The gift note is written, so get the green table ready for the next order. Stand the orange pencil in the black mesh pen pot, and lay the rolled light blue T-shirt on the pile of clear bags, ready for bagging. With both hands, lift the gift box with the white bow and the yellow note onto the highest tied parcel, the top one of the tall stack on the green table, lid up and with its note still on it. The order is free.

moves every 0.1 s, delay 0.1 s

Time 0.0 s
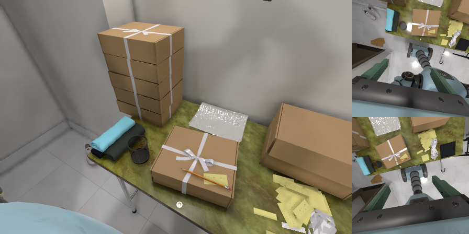C541 R542506302500600500587501451110e575468238 L469485309500600500587500451110e410468281

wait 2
L500501501500499499500
L499501502500496498500
L499502503499494497500
L499503505498492495500
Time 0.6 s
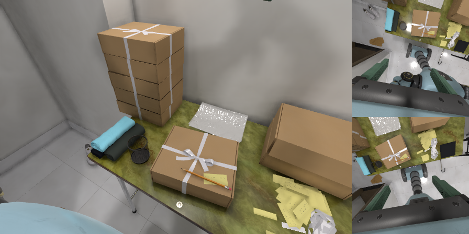C541 R542506302500600501587501451110e575468237 L469486310502600500589498455110e410468281

L499504507498489493500
L498505508498486492500
L498505509497484491500
L498506510496483490500
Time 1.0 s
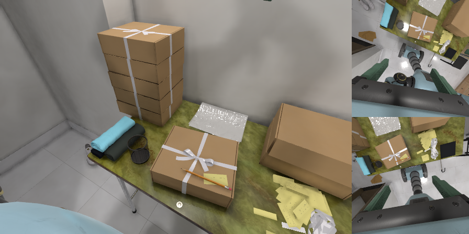C541 R542506302500600501587501451110e575468237 L468488313513599498595487472110e406471281

L499507511495481489500
L499508513493478488500
L499508514491477487500
L499508515489475486500
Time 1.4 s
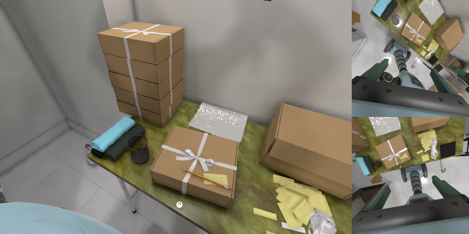C541 R542506302500600501587501451110e575468238 L467491318531595496595469504110e399476282

L500509516487474486500e482521506
L501510517484473485500
L502510518482473484500
L503510519479472483500
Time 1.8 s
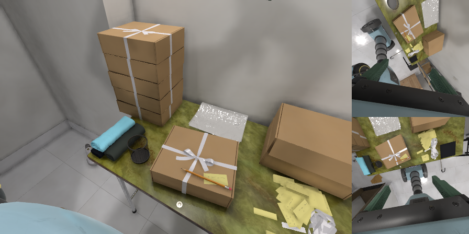C541 R542506302499600501587501451110e575468237 L468495325553584493576456548110e392484284

L505510520476472483500e483528509
L506510520473473483500e484531511
L508511520469474483500e486531510
L510512520467475483500e488532510
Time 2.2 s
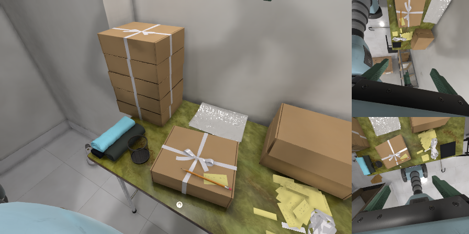C541 R542506302500600501587501451110e575468237 L470500334576564492536468588110e384497287

L512512520464476483500e490534512
L513512520461479483500e492535513
L516512520458481483500e495535514
L519513519455483484500e498536515
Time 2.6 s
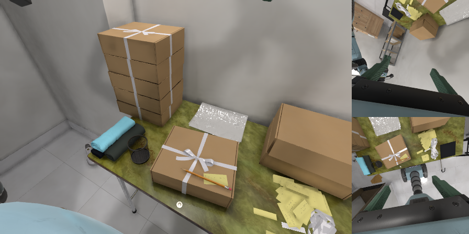C541 R542506302500600501587501451110e575468238 L474505342591541493503511599110e380511293

L522515518452486484500e501535516
L524518518449488484500e503536517
L527522519446490485500e507534518
L529528519444492486500e509530517
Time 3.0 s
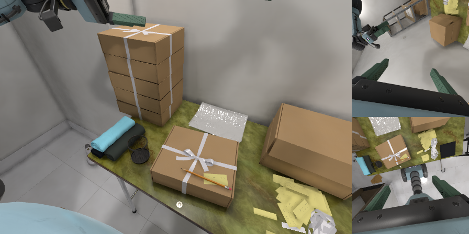C541 R542506302500600501587501451110e575468238 L484512350599512496494575566110e380527300

L527537519446493489500e508525514
Re501499500 L521544518451494493500e507516510
L514550518457493496500e505510507
L507556518462491499500e501506504
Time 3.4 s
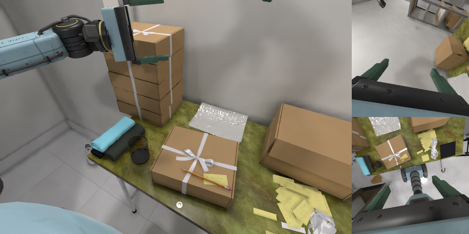C541 R542506302500600501587501451110e575468237 L495528358600494505506599491110e384538306

L503563517465489502500e501505501
L500566515466487503500e501506501
L502572512465486504500e503509504
L508574507466485506500e508512509
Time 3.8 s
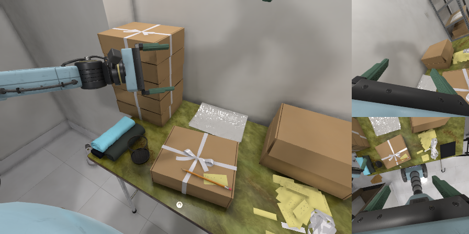C541 R542506302500600501587501451110e575468238 L497554365597502523512580441110e385541307

L515571500469485509500e512513513
L519565491474488512500
L520557483477492513500
L520550477480495514500
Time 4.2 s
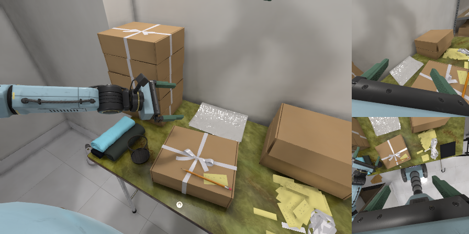C541 R542506302500600501587501451110e575468238 L504588364588532537521544413110e390547312

L519543472483498515500
L517538468485500516500e519513513
L514534466487502516500
L510530465488504515500
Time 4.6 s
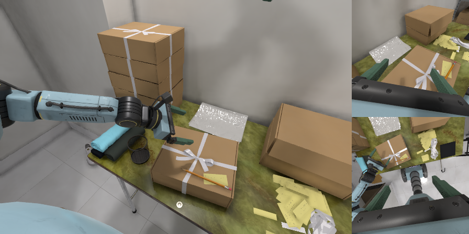C541 R542506302500600501587501451110e575468238 L512606352576558527516525404110e399553319

L507525465490505515500
L504521466491505514500
L502518468492505513500
L500515470493506512500
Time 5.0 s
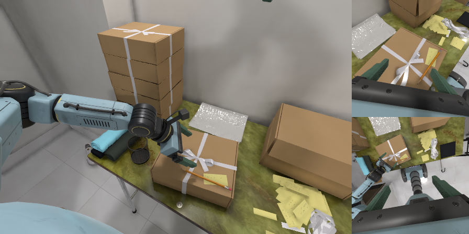C541 R542506302500600501587501451110e575468238 L515617336563577512505512401110e407557323

L498512473494506511500
L497510477495505510500
L497507481496505508500
L498505485497504506500
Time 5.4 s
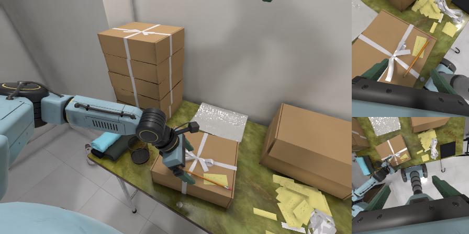C541 R542506302500600501587501451110e575468238 L514622325551586501496504400110e412558326

L498504489498503505500
L499502492498502503500
L499501496
hold
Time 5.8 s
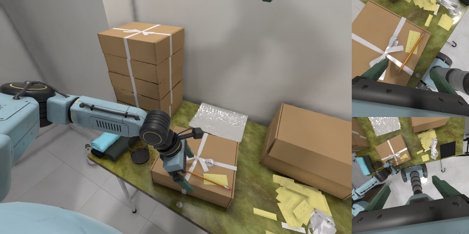C541 R542506302500600501587501451110e575468238 L513623321545589496491500400110e415559327

hold
hold
L502501501500504500485
L504503502500508500460
L506505504500511500462
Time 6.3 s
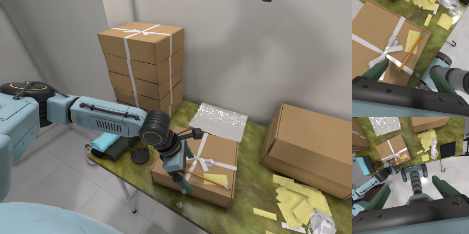C541 R542506302500600501587501451110e575468238 L513624321545589496491500400109e415559328

L507506504500515500460
L508507504501517500461
L507509504501516500468
L505512503500511500500
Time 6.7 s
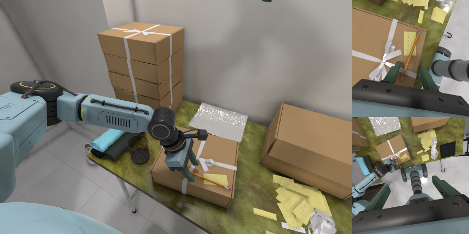C541 R542506302500600501587501451110e575468238 L517626322543589486468500405044e420559329

L503513502500506500500
L501509501
hold
hold
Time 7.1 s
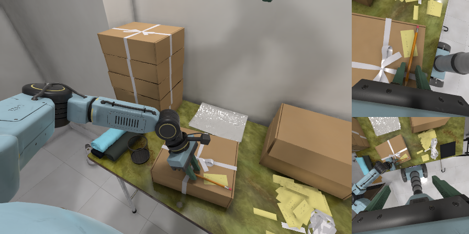C541 R542506302500600501587501451110e575468238 L518631323541589481458500409027e423561330

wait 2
L500500500
L499501499
L499503499
L500504500
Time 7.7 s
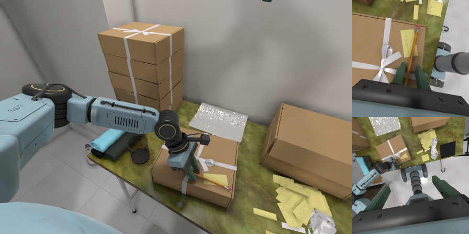C541 R542506302500600501587501451110e575468238 L518632323541589481458501409027e423561330

L501504500
L500504500
L500500500
hold
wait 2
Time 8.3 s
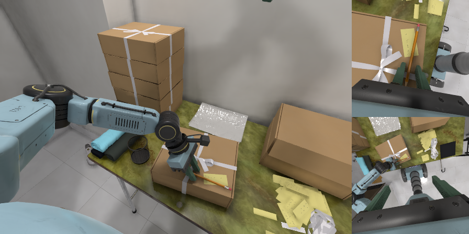C541 R542506302500600501587501451110e575468238 L518633323541589481458500409027e423562330

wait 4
L500499500500500501474
hold
hold
hold
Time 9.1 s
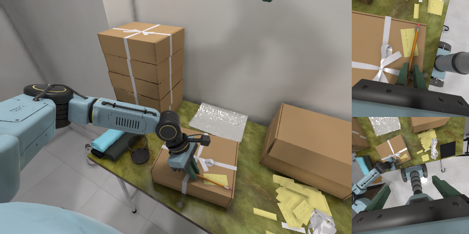C541 R542506302500600501587501451110e575468238 L518632323541589481458500409015e424562330

hold
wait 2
L499490500500499501500
L498479500501499502500
L494467502502498506500
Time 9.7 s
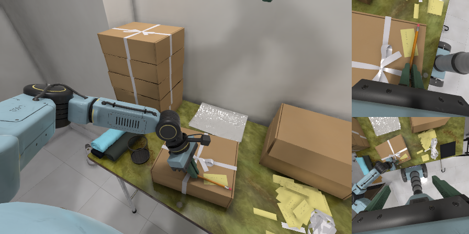C541 R542506302500600500587501451110e575468237 L518631323540590481458500409007e424561330

L489460505504497509500
L479465510505496513500
L471476514506496516500
L466483516507495517500
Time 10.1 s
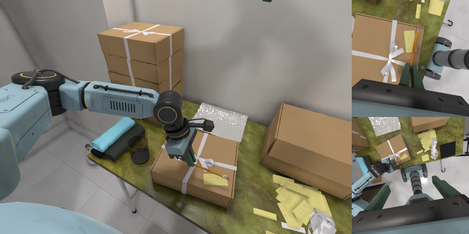C541 R542506302500600501587501451110e575468238 L513616326529595488462500407007e422553332

L464487516507495517500
L464489517507495517500
L464489517507495517500e498485501
L464489517507495517500
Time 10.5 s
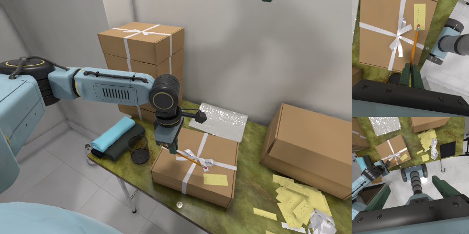C541 R542506302500600501587501451110e575468238 L500609332509600498468501405007e420547333

L464488517507495518500
L464488516507495518500
L464487516507495517500
L464487517507494517500
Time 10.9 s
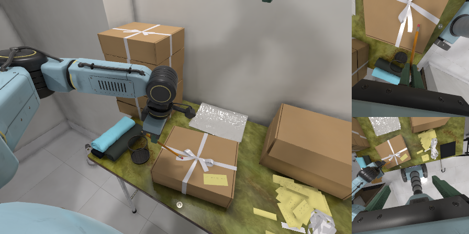C541 R542506302500600501587501451110e576468238 L484604339483598508475504403007e419542333

L464487517507494517500e497486500
L464487516507495517500e499481501
Re500500499 L465486515506495517500e500480500
L466489515506495516500e502481500
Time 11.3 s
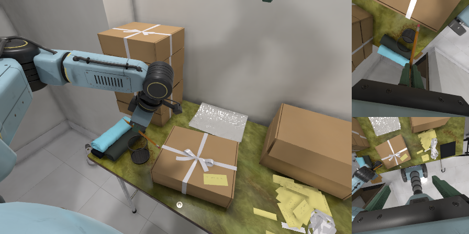C541 R542506302500600501587501450110e575468238 L466598347455588517482510402007e417536332

L469493514506496515500e502483500
L475501511505497512500e501489500
L482506508503497508500e501497500
L491505505
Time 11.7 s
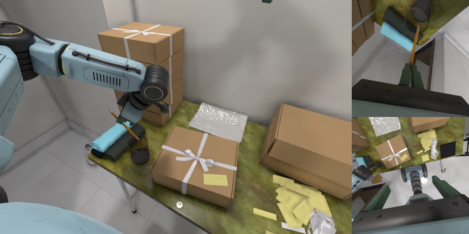C541 R542506302500600501587501450110e575468238 L453595353436574520486514402007e418529332

L497502501501500501500
hold
hold
L502507501
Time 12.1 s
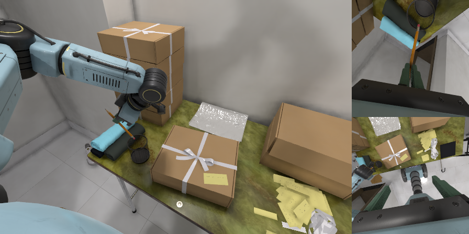C541 R542505302500600501587501451110e575468238 L450596354433572521486516402007e418529332

L503516501
L503524501
L504530502
L505533502
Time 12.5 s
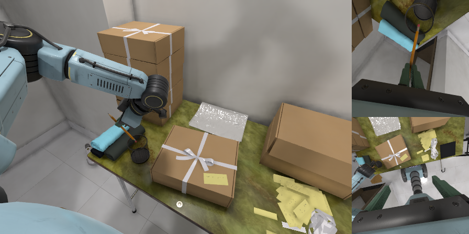C541 R542505302500600501587501451110e575468238 L451602354433572521486515402007e420531333

L505534501
L505533501
L505531501e516511504
L504524502500500500500e514509503
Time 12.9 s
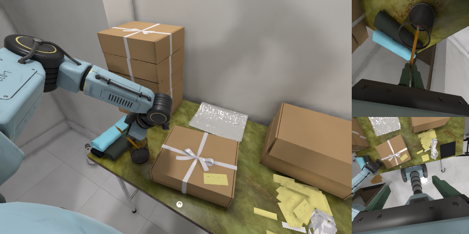C541 R542505302500600501587501451110e575468237 L453617355433571520486515402007e426539335

L503517501500500500520
L501509500
hold
hold
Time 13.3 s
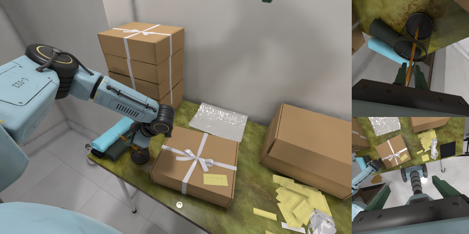C541 R542506302500600501587501451110e575468237 L454625355433571520486515402027e430543336

hold
hold
L501491499500499499503
L502479499500498497510
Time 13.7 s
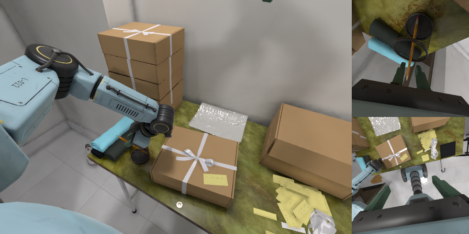C541 R542506302500600501587501451110e575468237 L454625355433571520486515402027e430543336

L504467498501496495500
L504461499503494493508
L499467502504492490500
L494478506504490488506
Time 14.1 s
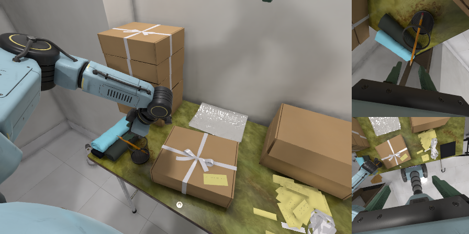C541 R542506302500600501587501451110e575468238 L456612355437576518493518402045e424537335

L491489509504489487500
L490495511505489487506
L488500511505489487500
L488502511505489486505
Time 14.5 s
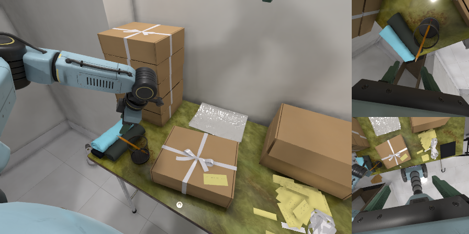C541 R542506302500600501587501451110e575468237 L452606359452587515515525404057e412534330

L488503511505490486500
L488504512505490486507
L487504512505489487500
L487504512505489487507
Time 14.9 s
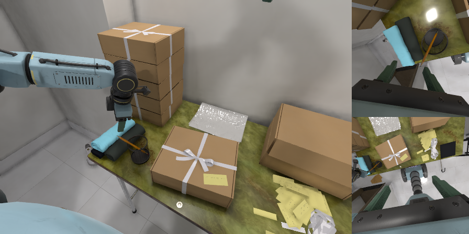C541 R542506302500600501587501451110e575468238 L446607364469594515536527411069e401535323

L488504512505490486500
L488505513505489486508
L488505513504489486500
L488505513504490486508
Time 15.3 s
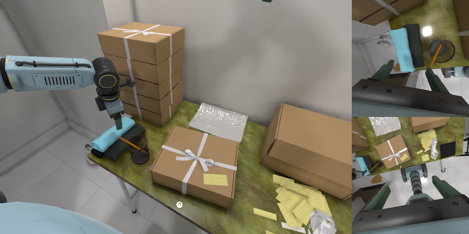C541 R542506302500600501587501451110e575468238 L440609370486597519556523420084e392536316

L488506513505490487500
L488507513505489487508
L488508514505489486500
L488509514505489486508
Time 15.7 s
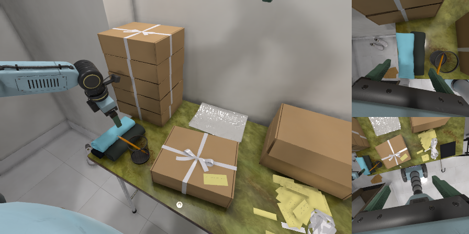C541 R542506302500600501587501451110e575468238 L436612375500597523570517430100e386537309

L488513513505489486500
L489519512505490487503
L492529510504492489500
L496536507503493492500
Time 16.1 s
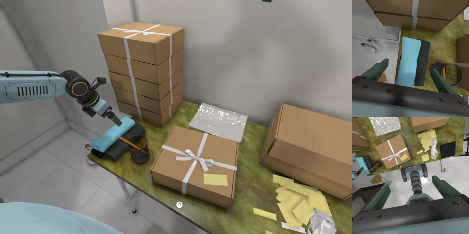C541 R542506302500600501587501451110e575468238 L430618381516594532582506443110e383538305

L499533503502496495500
L500523501501498497500
L500512500501499499500
hold
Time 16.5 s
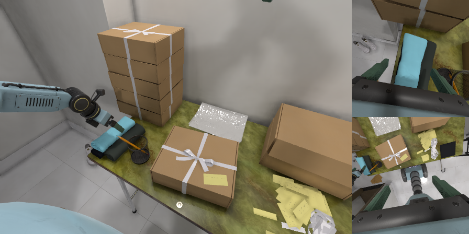C541 R542506302500600501587501451110e575468237 L429632382522591536586499450110e386540308

hold
hold
L500505499500500500497
L501512499500500500493
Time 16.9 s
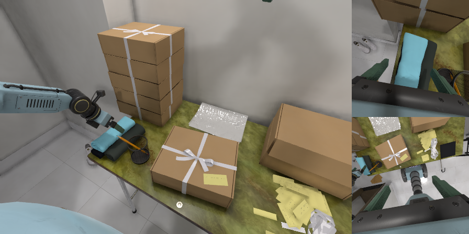C541 R542506302500600501587501451110e575468238 L429632382522590537586500450110e386541308

L501517499
L501518500500500500497e508502510
L501516500
L501511501
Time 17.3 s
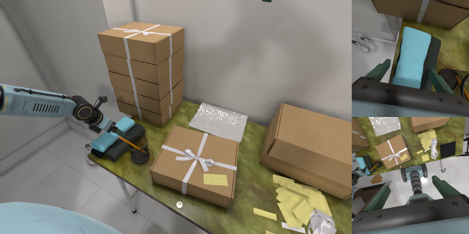C541 R542506302500600501587501451110e575468237 L430640382522591537586500449100e389542311

L500507498499500501500
hold
hold
L500500500500500500460
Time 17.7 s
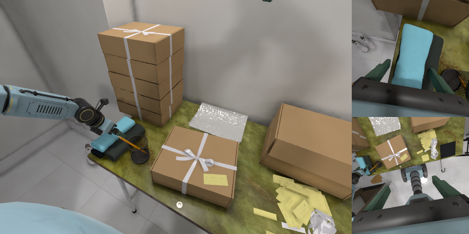C541 R542506302500600501587501451110e575468237 L430642382521591536586500449100e390543313

L500500501500500500460
L500500500500500500460
L500500500500500500460
L500500500500500500460
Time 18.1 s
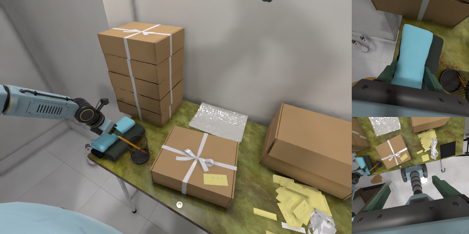C541 R542506302500600501587501451110e575468237 L430642382521591536586500449062e390543313

L500500500500500500490
L500500500500500500490
L499501500500500500490
L500501500500500500490
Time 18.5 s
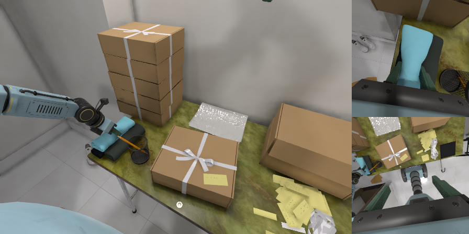C541 R542506302500600501587501451110e575468238 L430642382521591536586500449037e390542313

L500501500500500500490
L500501500500500500490
L500500500500500500490
L500501500500500500490
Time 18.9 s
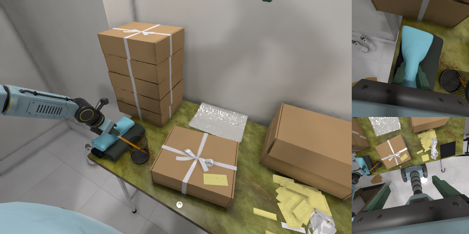C541 R542506302500600501587501451110e575468238 L430642382521591536586500449026e390543313

L500501500500500500490
hold
hold
L500491500
L500479500500500500507
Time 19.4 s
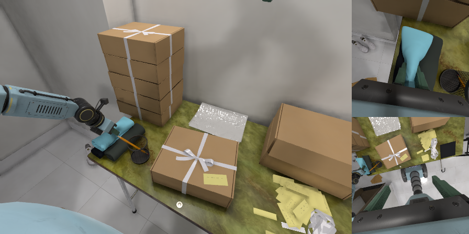C541 R542506302500600501587501451110e575468238 L430641382521591536586500449020e390542313

L500464500500501500500
L501452501501502500500
L502445501501502500500
L502444501501502500500
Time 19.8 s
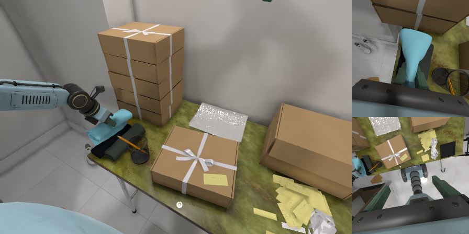C541 R542506302500600500587501451110e575468238 L430624382522590537586501448021e385539307

L504445500501503501500
L508447499502505501500
L520453494503509501500
L533463489505513502500
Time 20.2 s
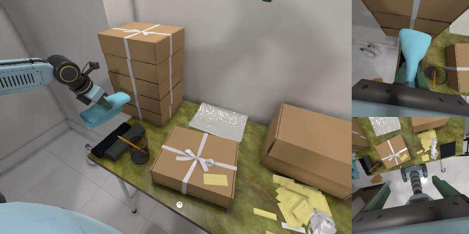C541 R542506302500600500587501451110e575468237 L432603382522590538583503445021e380537300

L544478486507515503500
L548490484508517503500
L550496483508518503500
L550498483507517502500
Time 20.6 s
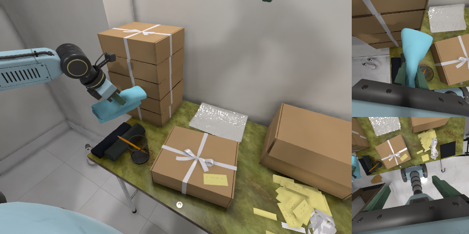C541 R542506302500600500587501451110e575468237 L452592376528587541567513427021e381536302

L550499485507517502500
Re500500501 L551499489508518503500e520495524
L553499494508518503500
L554499499508517503500
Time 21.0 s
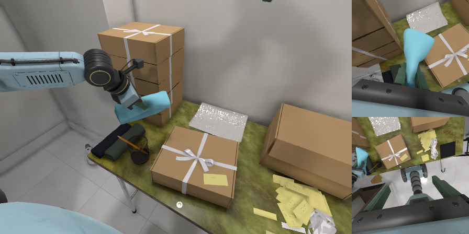C541 R542506302500600500587501451110e575468238 L475592370536583542545524414021e388535311

L554502503507517503500
L554501509508517502500
L553502515507516502500
L552503520507515502500
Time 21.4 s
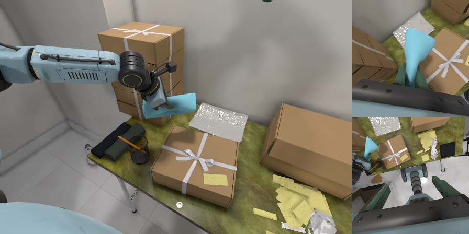C541 R542506302500600501587501451110e575468238 L499593372543580541521535409021e403534325

L550503524507514502500e546498522
L548503527506513502500e548498519
L547503528506513502500e548499515
L547504528506512502500
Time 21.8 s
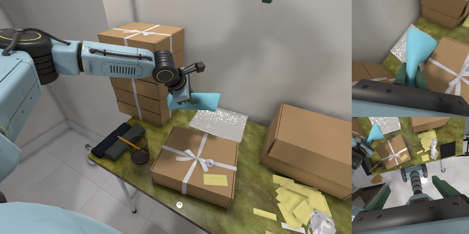C541 R542506302500600501587501451110e576468237 L519594382548579539503543410021e424534335

L547503529506512502500
L546504530506512501500
L545505531506512501500
L540507530506511501500
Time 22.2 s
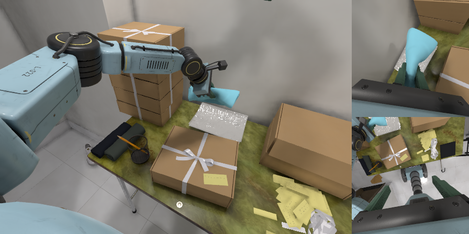C541 R542506302500600501587501451110e575468238 L540596394553577536485550414021e447537339

L529508524505508501500
L516508518503504501500
L506504511
L500501504
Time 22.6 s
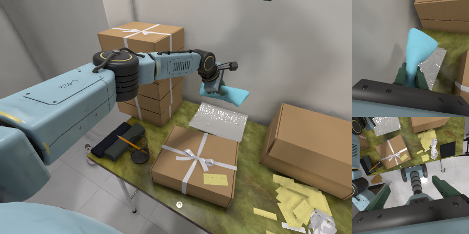C541 R542506302500600501587501451110e575468238 L553600404555576533474554420021e468545336

hold
hold
hold
hold
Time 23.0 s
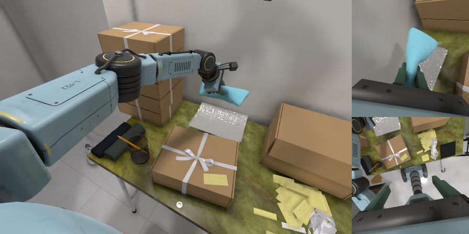C541 R542506302500600501587501451110e575468238 L553601405555576534474554420021e469545335

hold
R500502500 L500502500
R500507500e500506500 L500506500501501500500e500504500
R500513500e500513500 L500513500e499511500
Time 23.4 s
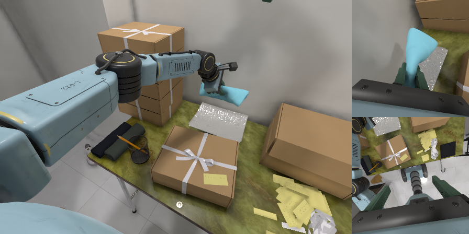C541 R542506302500600501587501451110e576468238 L553601405555576534474554420021e469545335

R500519500e500518500 L499519500e499518500
R500523500e502520500 L500523500e501522500
R500523499e502521500 L500523500e501522499
R500522499e501520500 L501522500e501521500
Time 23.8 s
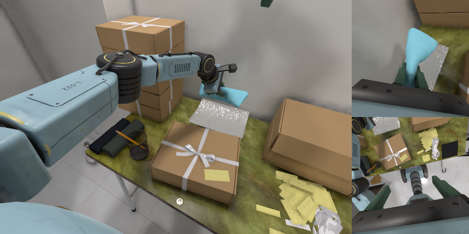C541 R542508302500600500587501451110e576467238 L553603405555576534474554420021e469544335

R500521500e500520500 L500520500e500521500
R500519500e499520500 L500518499e499519500
R500520500e500521500 L499520500e499520500
R500521500e500521500 L500520500e500521500
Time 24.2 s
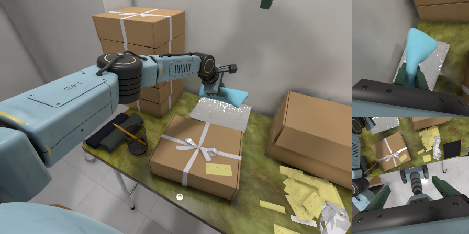C541 R542508302500600500587501451110e576467237 L553602405555576534474555420021e470545335

R500521500e500521500 L500520500e500521500
R500519500e499520500 L500519500e500520500
R500519500e500520500 L500519500e500519500
R500520500e500520500 L500520499e500519500
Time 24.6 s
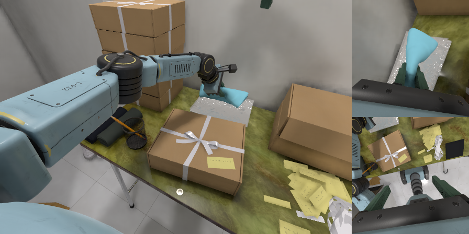C541 R542508302500600501587501451110e576468237 L553603405555576534474555420021e470546335

R500520500e500520500 L500519500e499519500
R500519500e500520500 L500518500e499520500
R500516499e499519500 L500515500e499518501
R500511499e497517500 L500511500e498513501
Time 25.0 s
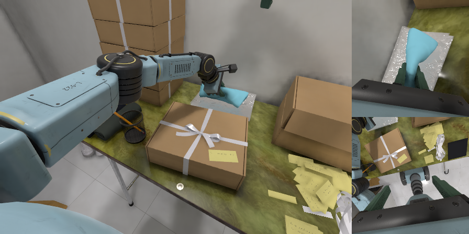C541 R542508302500600501587501450110e576467238 L553602405555576534474555420021e470545335

L499504500
hold
hold
hold
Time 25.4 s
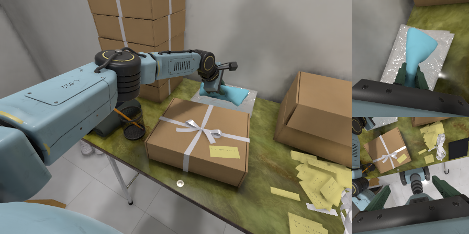C541 R542506302500600501587501451110e575468237 L553600405555576534474555421021e469544336

hold
R500501500
hold
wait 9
L501506500
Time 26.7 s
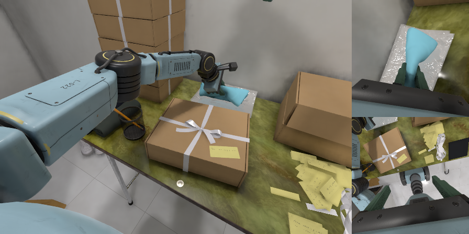C541 R542506302500600501587501451110e576468237 L553601405555576534474555420021e469545336

L501512500
L501515499
L500512500499500499520
L500505500
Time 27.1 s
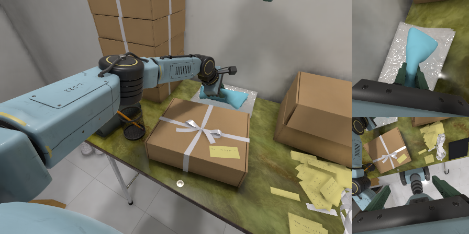C541 R542506302500600501587501451110e575468237 L553605405555576534474555420021e470547335

L500498500500501500532
L500494500
L500494500500500500523
L500495500
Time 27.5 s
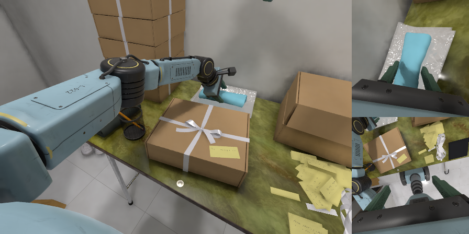C541 R542506302500600501587501451110e575468237 L553605405556576533474554420059e471548335

L500495500500500500523
L500495500
L499495500
hold
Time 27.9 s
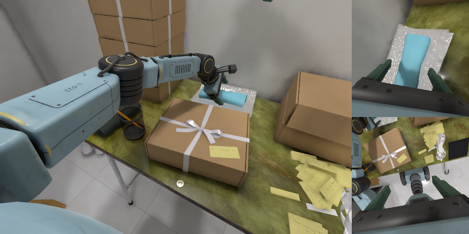C541 R542506302500600501587501451110e576468237 L553603405556576533474554420096e470547335

L500499500
hold
hold
hold
R500503501500503502497 L498490499500499501500
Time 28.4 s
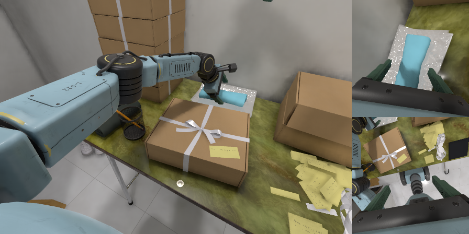C541 R542506302500600501587501451110e575468237 L553602405556576533474554420096e470546335

R500506502501506505500 L495479498500498501500
R501511502501509509494 L493467496499497500500
R501515502501512511487 L490460494497496499496e478473505
R502517504502513512500 L486456492496495498500e474471505
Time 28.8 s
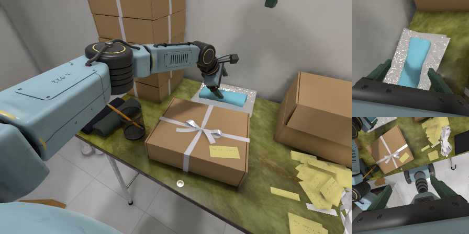C541 R542510303490599502581509442094e579469237 L551591404555576534477553419096e465541337

R501517504502514512494 L479459489495493498486e468471503
R501517504502514512500 L471470486493489497500
R501517504502514513493 L465481484491487496487
R501516505502514513500 L463493483491486496500
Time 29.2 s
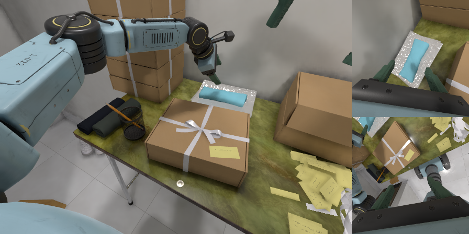C541 R542517305473596509563525427081e588471234 L541575399553577536491547412072e451529338

R502516505502514513494e518507491 L462499483491486496486
R502516505501514512500 L462501484490486495500
R502516504501514512493 L462502484490485495486
R503516505502514513500 L462502483490485496500
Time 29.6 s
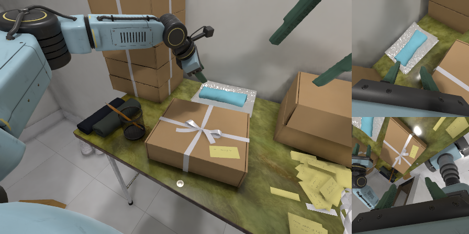C541 R543524307458589518540536416068e597475230 L524574392551578536514534407045e432526336

R503516505502514513493 L462501483491486496486
R503516505502514512500 L462501483491486496500e464501486
R502516505502514512494 L462502483491486496487e465501484
R503515505502514513500 L464503483491486496500e467502483
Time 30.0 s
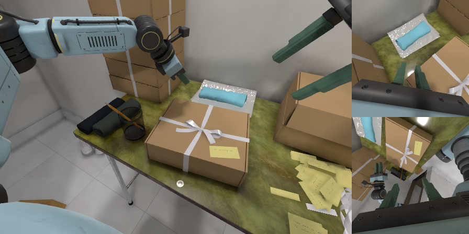C541 R544532309447579531514544411055e605479226 L507574384548579537536520409018e416526331

R504515505502514513493 L465505484490486496494
R504516506502514512500 L468509484490486495500
R503516506502514512494 L471514484491486495495
R503515505502514512500 L478524486491487496500
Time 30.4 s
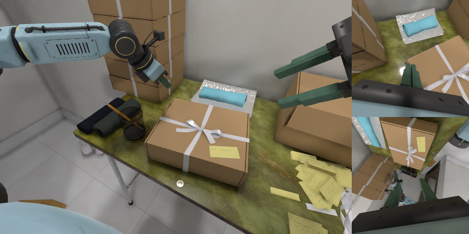C541 R546539312441567545486547413042e611484223 L493577377546581536556505418000e402528323

R505515505501514512493 L485531488492488497500
R505516506501514513500 L492529491494491498500
R504516506502514513494 L496521494496494498500
R505516505502514512500 L498511497
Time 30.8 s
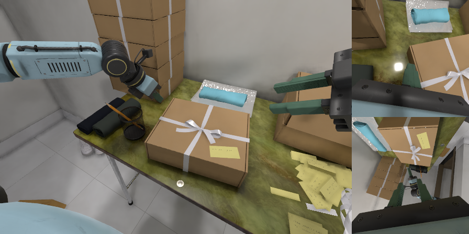C541 R548545314441554559459543420029e615488221 L487589372544583535569494428000e396533319

R505516505502514512493 L499504498
R505517505502514512500 L500500499500500500500
R506517505502514512494
R506517505502514513500e511525508
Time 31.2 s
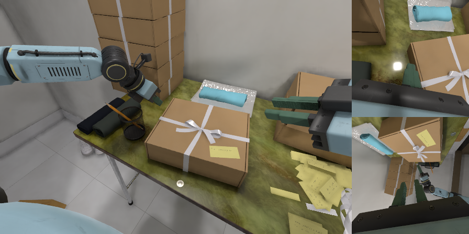C541 R550553317446542573436536432016e618494223 L486591371544583535570493429000e396533319

R505518505502514513494e512529509
R506519505501514512500e510531510
R505520505501514512500e509532511
R506521505502514513500e507534512
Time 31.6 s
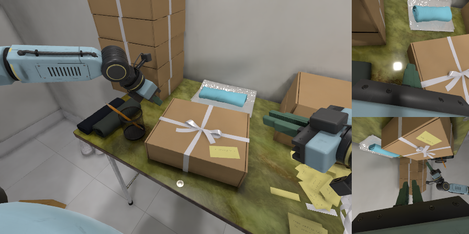C541 R552560319455532583419524446010e623506227 L486591371544583535570493429000e396533319

R506523504502514513490e506537512
R505526503502514512500e504539513
R505530503502514512500e501543514
R504538503502513512500e499548514
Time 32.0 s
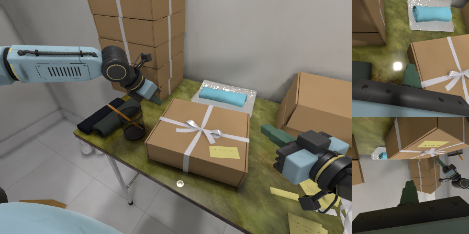C541 R555570320468522592406509466000e625522232 L486591371544583535570493429000e396533319

R503542502502512511500e495551513
R502536500501509508500e494540509
R501526500501506505500
R501512500501503503500
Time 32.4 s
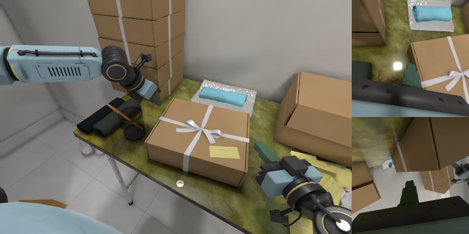C541 R556588321483516597402493484000e624542237 L486591371544583535570493429000e396534319

R500505500500501501500
hold
hold
R500506500 L500507501
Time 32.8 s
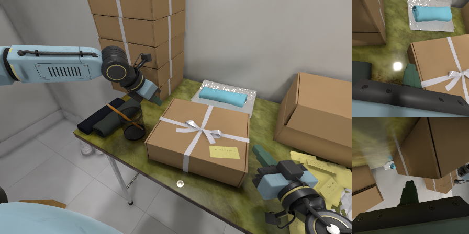C541 R556590321484515598401492485000e623546238 L486591371544583535570493429000e396533319

R500513500 L501515501
R500520500 L501520500
R499521500 L501521500500499500500
R496515500 L503515499
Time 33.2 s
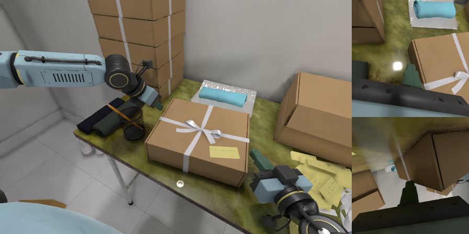C541 R556596321484515598401492485000e622549238 L487596371544583535570493429000e397535319

R493508502 L506508498
R493503504 L508504496
R493501503499500500500e494498510 L508502496
R492500504e495497510 L507500496
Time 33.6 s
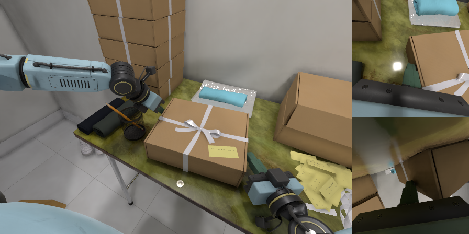C541 R554600322484515598401492486000e620553240 L489601371544582536570493429000e399536321

R491500505 L508500494e504497504
R491500505500499500500 L509500493
R491500506 L510500492
hold
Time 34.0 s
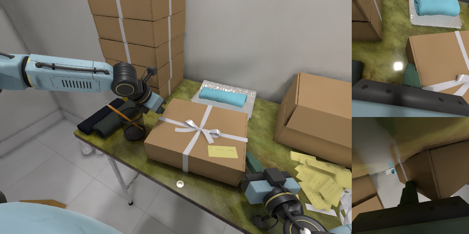C541 R553600323486516598401492487000e619553243 L490601370542583537572495431000e400536322

hold
R492500505
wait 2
R492498505 L508498493
R492493505e497495505 L508494493e502493502
R492487505e497489505 L509488493e502487502
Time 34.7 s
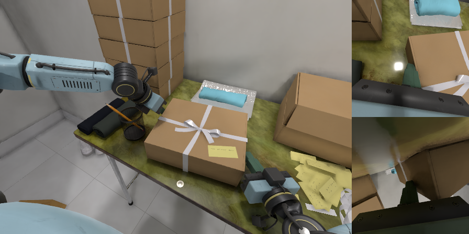C541 R553600323487516598401492488000e619553243 L490601370542583538572495431000e400535322

R492481504e497483504 L509482493e502483501
R492477504e497479504 L509479493e502480501
R492473505e497477504 L508475493e501477501
R492470504e498475504 L508472493e501476500
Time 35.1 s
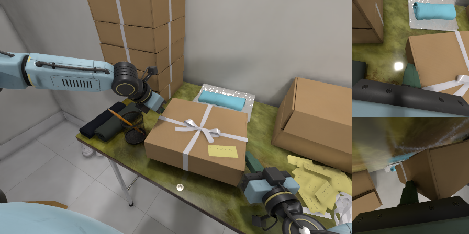C541 R553600323487516598401493488000e619553243 L490601370542583538572495431000e400535322

R492472504e498476504 L509473492e501478501
R492474504e498477504 L509475492e501479501
R492475505e497478504 L509477493e501479501
R492475504e497478504 L508478493e502478501
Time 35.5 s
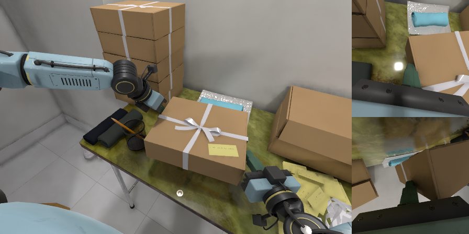C541 R553599323487517598401492488000e619552243 L490599370541583538572495431000e400535322

R492475504e497478504 L508478493e502477501
R492474504e497477504 L509476493e501477501
R493474505e498477504 L509475493e502478501
R493477505e497480504 L509479492e502480501
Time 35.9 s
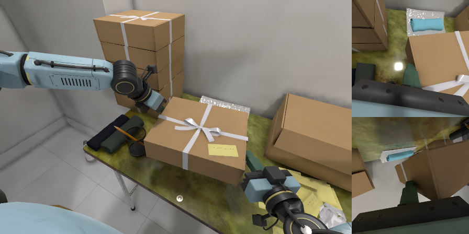C541 R553599323487517598401492488000e619552243 L490599370542583538572495431000e400535322

R492477504e497480504 L508480492e502480501
R492475504e497478505 L509478493e502478501
R492476504e497479505 L509478493e502480501
R492479504e497481504 L509480493e502481501
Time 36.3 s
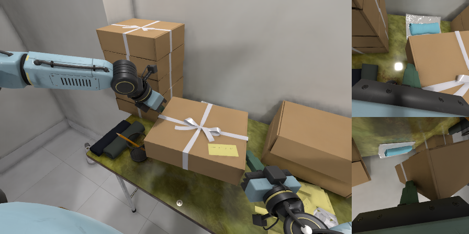C541 R553599323487517598401492488000e619551243 L490599370541583538572495431000e400533322

R492476505e497480504 L508478493e501479501
R492475505e497479504 L508478493e501479501
R492475504e497478504 L509477492e501479501
R493476504e497478504 L509477493e502478501
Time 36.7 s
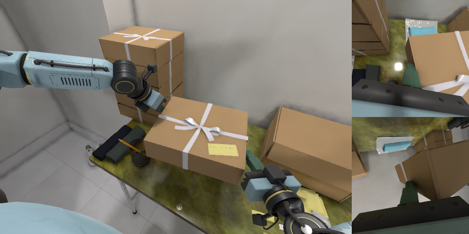C541 R553599323487517598401492488000e619552243 L490599370541583538572495431000e400534322

R493476504e497478504 L509477493e502478501
R492475505e497478504 L508477493e502478501
R492475505e497478504 L508478493e501478501
R492477504e497479505 L509480493e502478502
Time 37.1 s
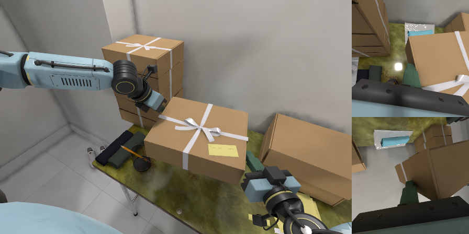C541 R553599323487517598401492488000e619552243 L490599370541583537572495431000e400535322

R492482504e496483505 L509483492e502481502
R492486504e496488504 L508488492e502486501
R492490504e497493504 L508493493
R492495504
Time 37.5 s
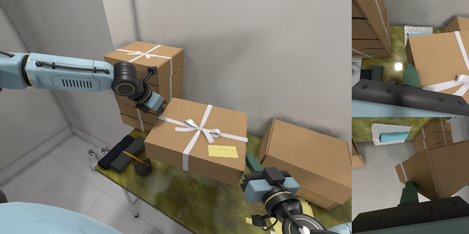C541 R553600323487517598401493488000e618552243 L490601370541583538572495431000e400534322

L509498493
hold
hold
R488490506 L505491493
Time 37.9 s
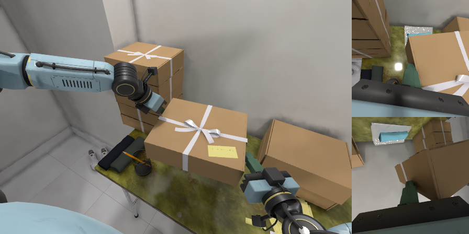C541 R553601323487517598401492488000e618553243 L490601370541583538572495431000e400535322

R484483507 L501485495
R479475508 L496478496
R476470510501497501500 L493472497499502497500
R472464511 L489465498
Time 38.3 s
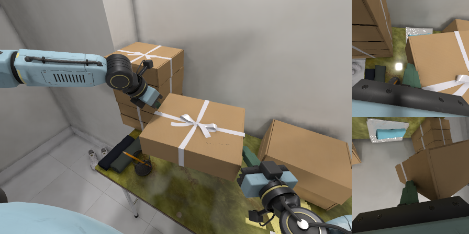C541 R550595324487517598401492488000e618551245 L486596371541583538572495431000e397534320

R469459512e486475523 L486461499
R467455513 L484458499498503497500
R466454513501496500500 L483457500498502497500
R466454514 L484457501
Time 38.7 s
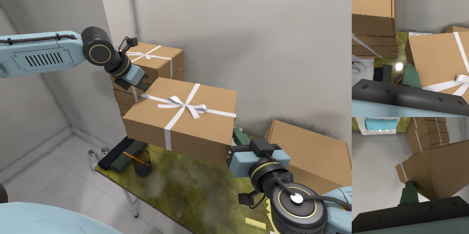C541 R539578328486517598401492488000e613541253 L475578374542582538574494433000e390532313

R467455516 L484458503499502498500
R467457520501496501500e476470519 L483459507499501497500
R467458525 L483460511498500496500
R468461531501495500500 L484464516498499496500
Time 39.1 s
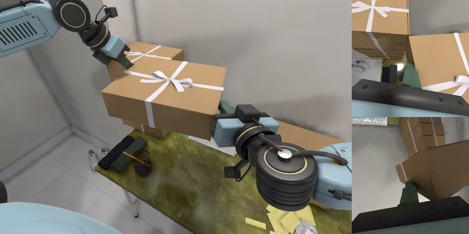C541 R529560334485517597401492486000e606529260 L464560379541582540576493436000e386531309

R470466537501494500500 L486468522499498496500
R473472543501494501500 L488474528499497496500e510489510
R475479548501494501500 L490480533499496496500e513487513
R478486552501494501500 L494486536499496496500
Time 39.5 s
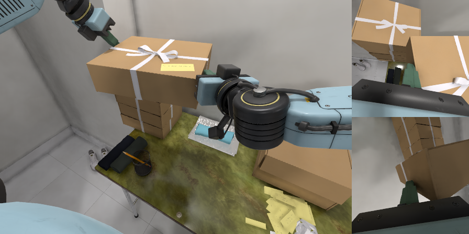C541 R520548350481517597402492482000e597520265 L454548392540581543582490443000e388529311

R481491554501493501500 L497492538499495495500
R483496554501493501500 L500496540499494495500
R484499554501493500500 L501498540499494495500
R484500554501493500500 L502500540499495495500
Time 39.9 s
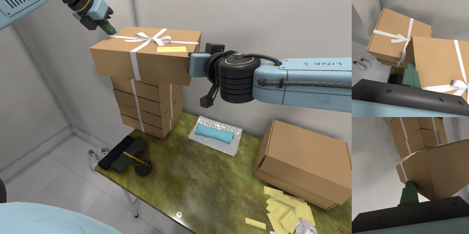C541 R517546373476517596403492477000e586521271 L448546411538579548588485455000e396525318

R483501552501494500500 L502500539500496496500
R483504545501494501500 L504501534500498497500
R483506537501494501500 L506503529500500498500
R484510523 L509508518
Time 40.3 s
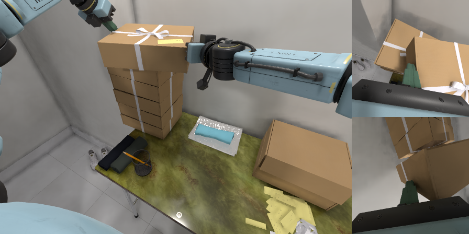C541 R515547394471516594404492472000e570526277 L444548428536578551591482463000e409522327

R485513511 L510513508
R485515504 L511513502500503498500
R485514502 L512511499
R486511500 L513508498
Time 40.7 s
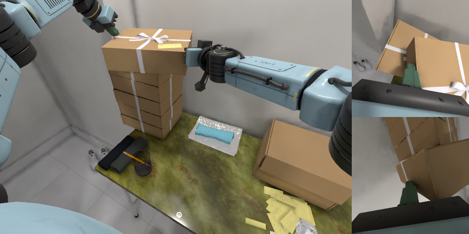C541 R515553400471516594404492472000e560533280 L442554433535578552592483464000e417524331

R486508499 L513506497
R486507499 L513505496e499500499
R485506499 L513504496
R485503498 L513502497
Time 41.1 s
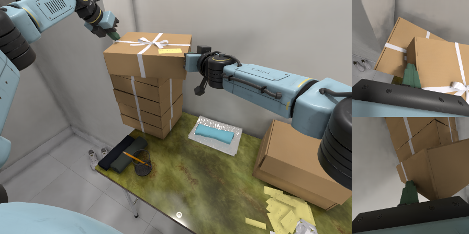C541 R515557400471516594404492472000e559537280 L442558433534578552592483464000e416525331

L513500497
R486502499
hold
hold
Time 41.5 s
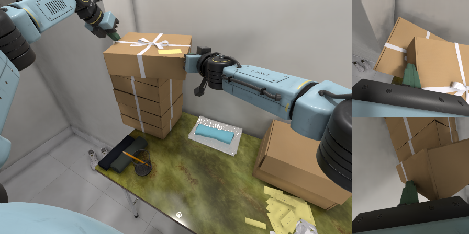C541 R515557400471516594404492472000e559538280 L442558433535578552592483464000e415525331

hold
hold
R491501497 L507500499
R497501494 L501500502
R504501495 L495500502
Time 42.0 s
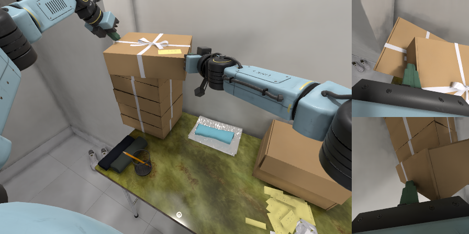C541 R515557399470515594405492471000e560538280 L442558434536578551591483463000e416525331

R508501496 L490498500
R505501493500497500500 L488491496
R498503489500494501500 L489482490
R493505484500492502500 L489472481
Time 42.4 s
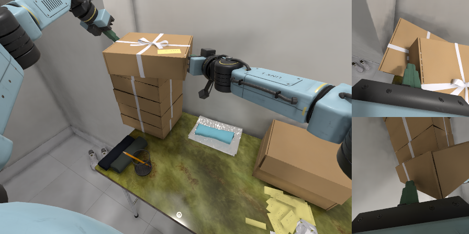C541 R516558396466516593406492467000e566538279 L439556433538578550590481461000e418525332

R490505480500490502500 L490466473500499500500
R490505481500491501500 L499473467500498501500
R490504485501492501500 L510484463501497503500
R489504493500495501500 L519493460502496503500
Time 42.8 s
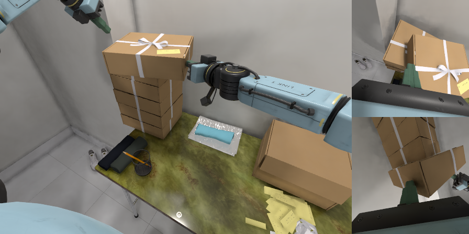C541 R513560389455515588411490456000e574541277 L436544423536578551591482463000e404522324

R489502501500498500500 L526498457502496503500e474505479
R487500506500499500500 L529501456501495504500
R487500508 L530502455501495504500
R489501509 L530501455501495504500
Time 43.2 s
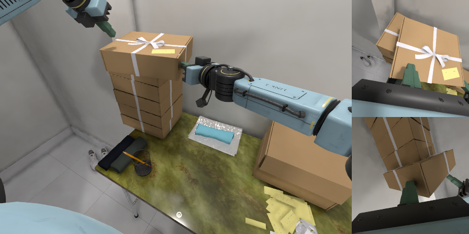C541 R507561389450514586413489452000e572543277 L448542402527578557595490470000e392525315

R489501509 L529501456501495504500
R487500508 L531506459501496503500
R488500508 L532512464501496503500
R489500508 L530520476501497503500
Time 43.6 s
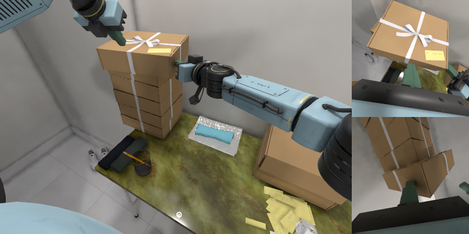C541 R502561393450514586413489451000e563543279 L461543384519577561597495476000e390526313

R491500507 L528528491501498502500e512496511
R494500505 L523534503e513496511
R497500502 L520534509e514500512
R499500501 L516530510
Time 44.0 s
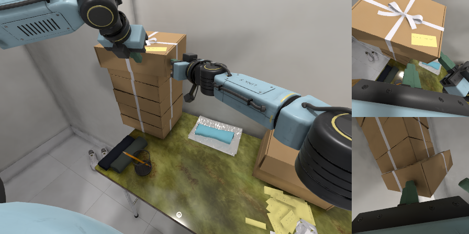C541 R499561395450514586413489452000e555543280 L473556380515577562598498479000e395524317

L512524509
L507514505
L503506502500500500500
hold
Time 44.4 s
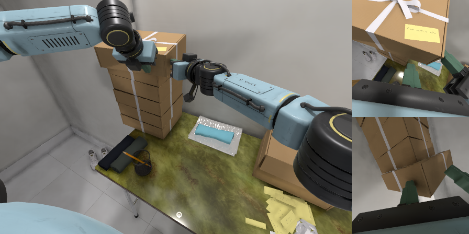C541 R499561395450514586413489452000e554543280 L477564383515577562598498479000e399525321

hold
R500500499 L498499500
R504501497 L494499504500502500500
R510500494 L488500508500503500500
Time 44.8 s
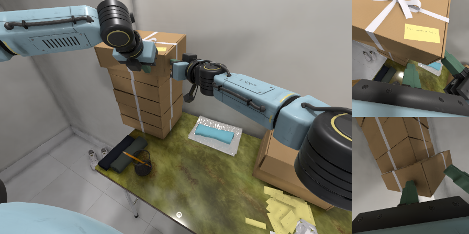C541 R499561395450514586413489451000e554543280 L477564384515577562598498479000e399525321

R511497488 L482500511500505501500
R509493481 L479499514501506501500
R511491470 L483499515501505501500
R515489461 L490500515
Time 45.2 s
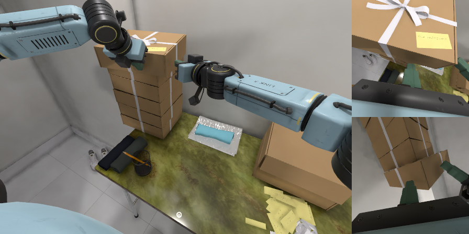C541 R503559388451514586413489452000e567541279 L469564389519577561596499472000e395528317

R518490456 L497500514500501500500
R518492454 L500500514
R516494455e542497479 L499500514
R515494459500499500540 L500500515
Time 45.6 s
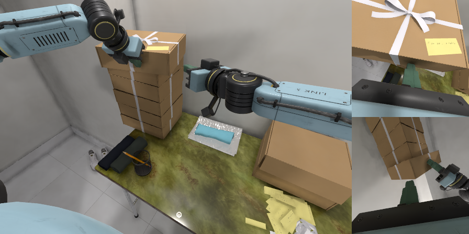C541 R510555369451514586413489452000e589537272 L467564395520577561595500470000e395528318

R512496468500499500540 L501500515
R508497479500500500540 L501500515
R503499490500500500540 L500500514
R500500498500500500540 L499500512
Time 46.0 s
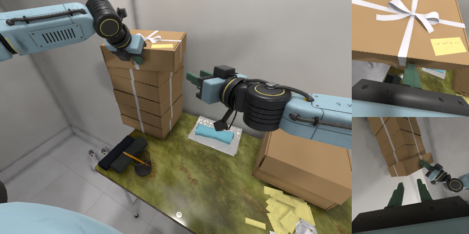C541 R515554356451514586413489452042e600536265 L467565402520577561595500470000e398527320

R500501501500500500540 L500500508
R500500500500500500540
R500500500500500500532
hold
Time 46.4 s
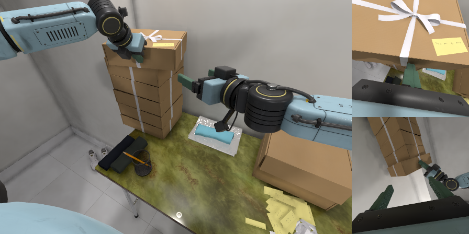C541 R515554356451514586413489452092e601536264 L467565404520577561595500470000e400527322

hold
hold
L498499492
L496498482
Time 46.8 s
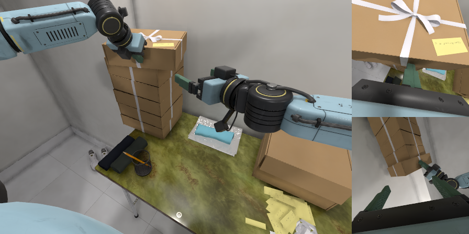C541 R515554356451514586413489452110e601536264 L467565404520577561595500470000e400527322

L491497472
L484496466
L475495467
L467494470500500500540
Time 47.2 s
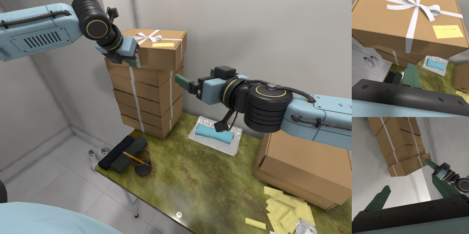C541 R515554356451514586413489452110e601536264 L462563391520577561595500470000e392529315

L464494474500500500540
R500500500 L467494477499501500540
L475496483499501500540
L483497489500500500540e491509484
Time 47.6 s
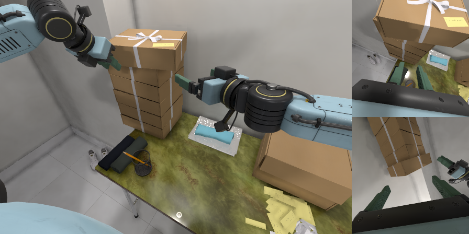C541 R515554356451514586413489452110e601536264 L449560381520576561595500470034e381535302

L492499495500500500540e496506493
L497500499499500500540e500502498
L500500501500500501533e501500500
Le501500500
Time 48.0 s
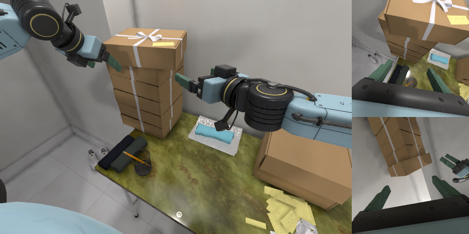C541 R515553356451514586413489452110e601535264 L444559378520577561595499469091e378536297

hold
hold
hold
hold
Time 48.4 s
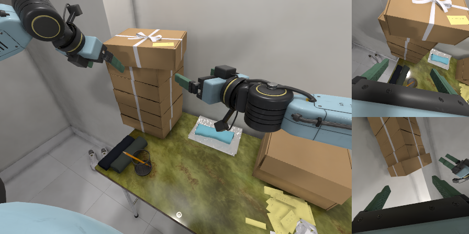C541 R515553356451514586413489452110e601536264 L444559378519577561595500469110e378537297

hold
hold
hold
hold
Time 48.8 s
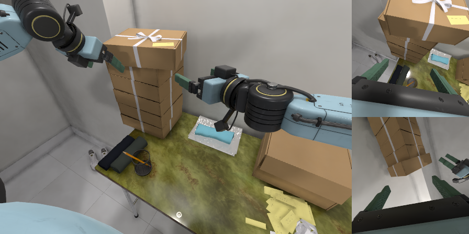C541 R515553356451514586413489452110e601536264 L444559378519577561595500469110e378537298

hold
hold
hold
hold
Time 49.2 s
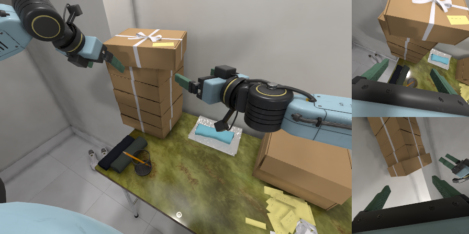C541 R515553356451514586413489452110e601536264 L444559378519577561595500469110e378537297

done
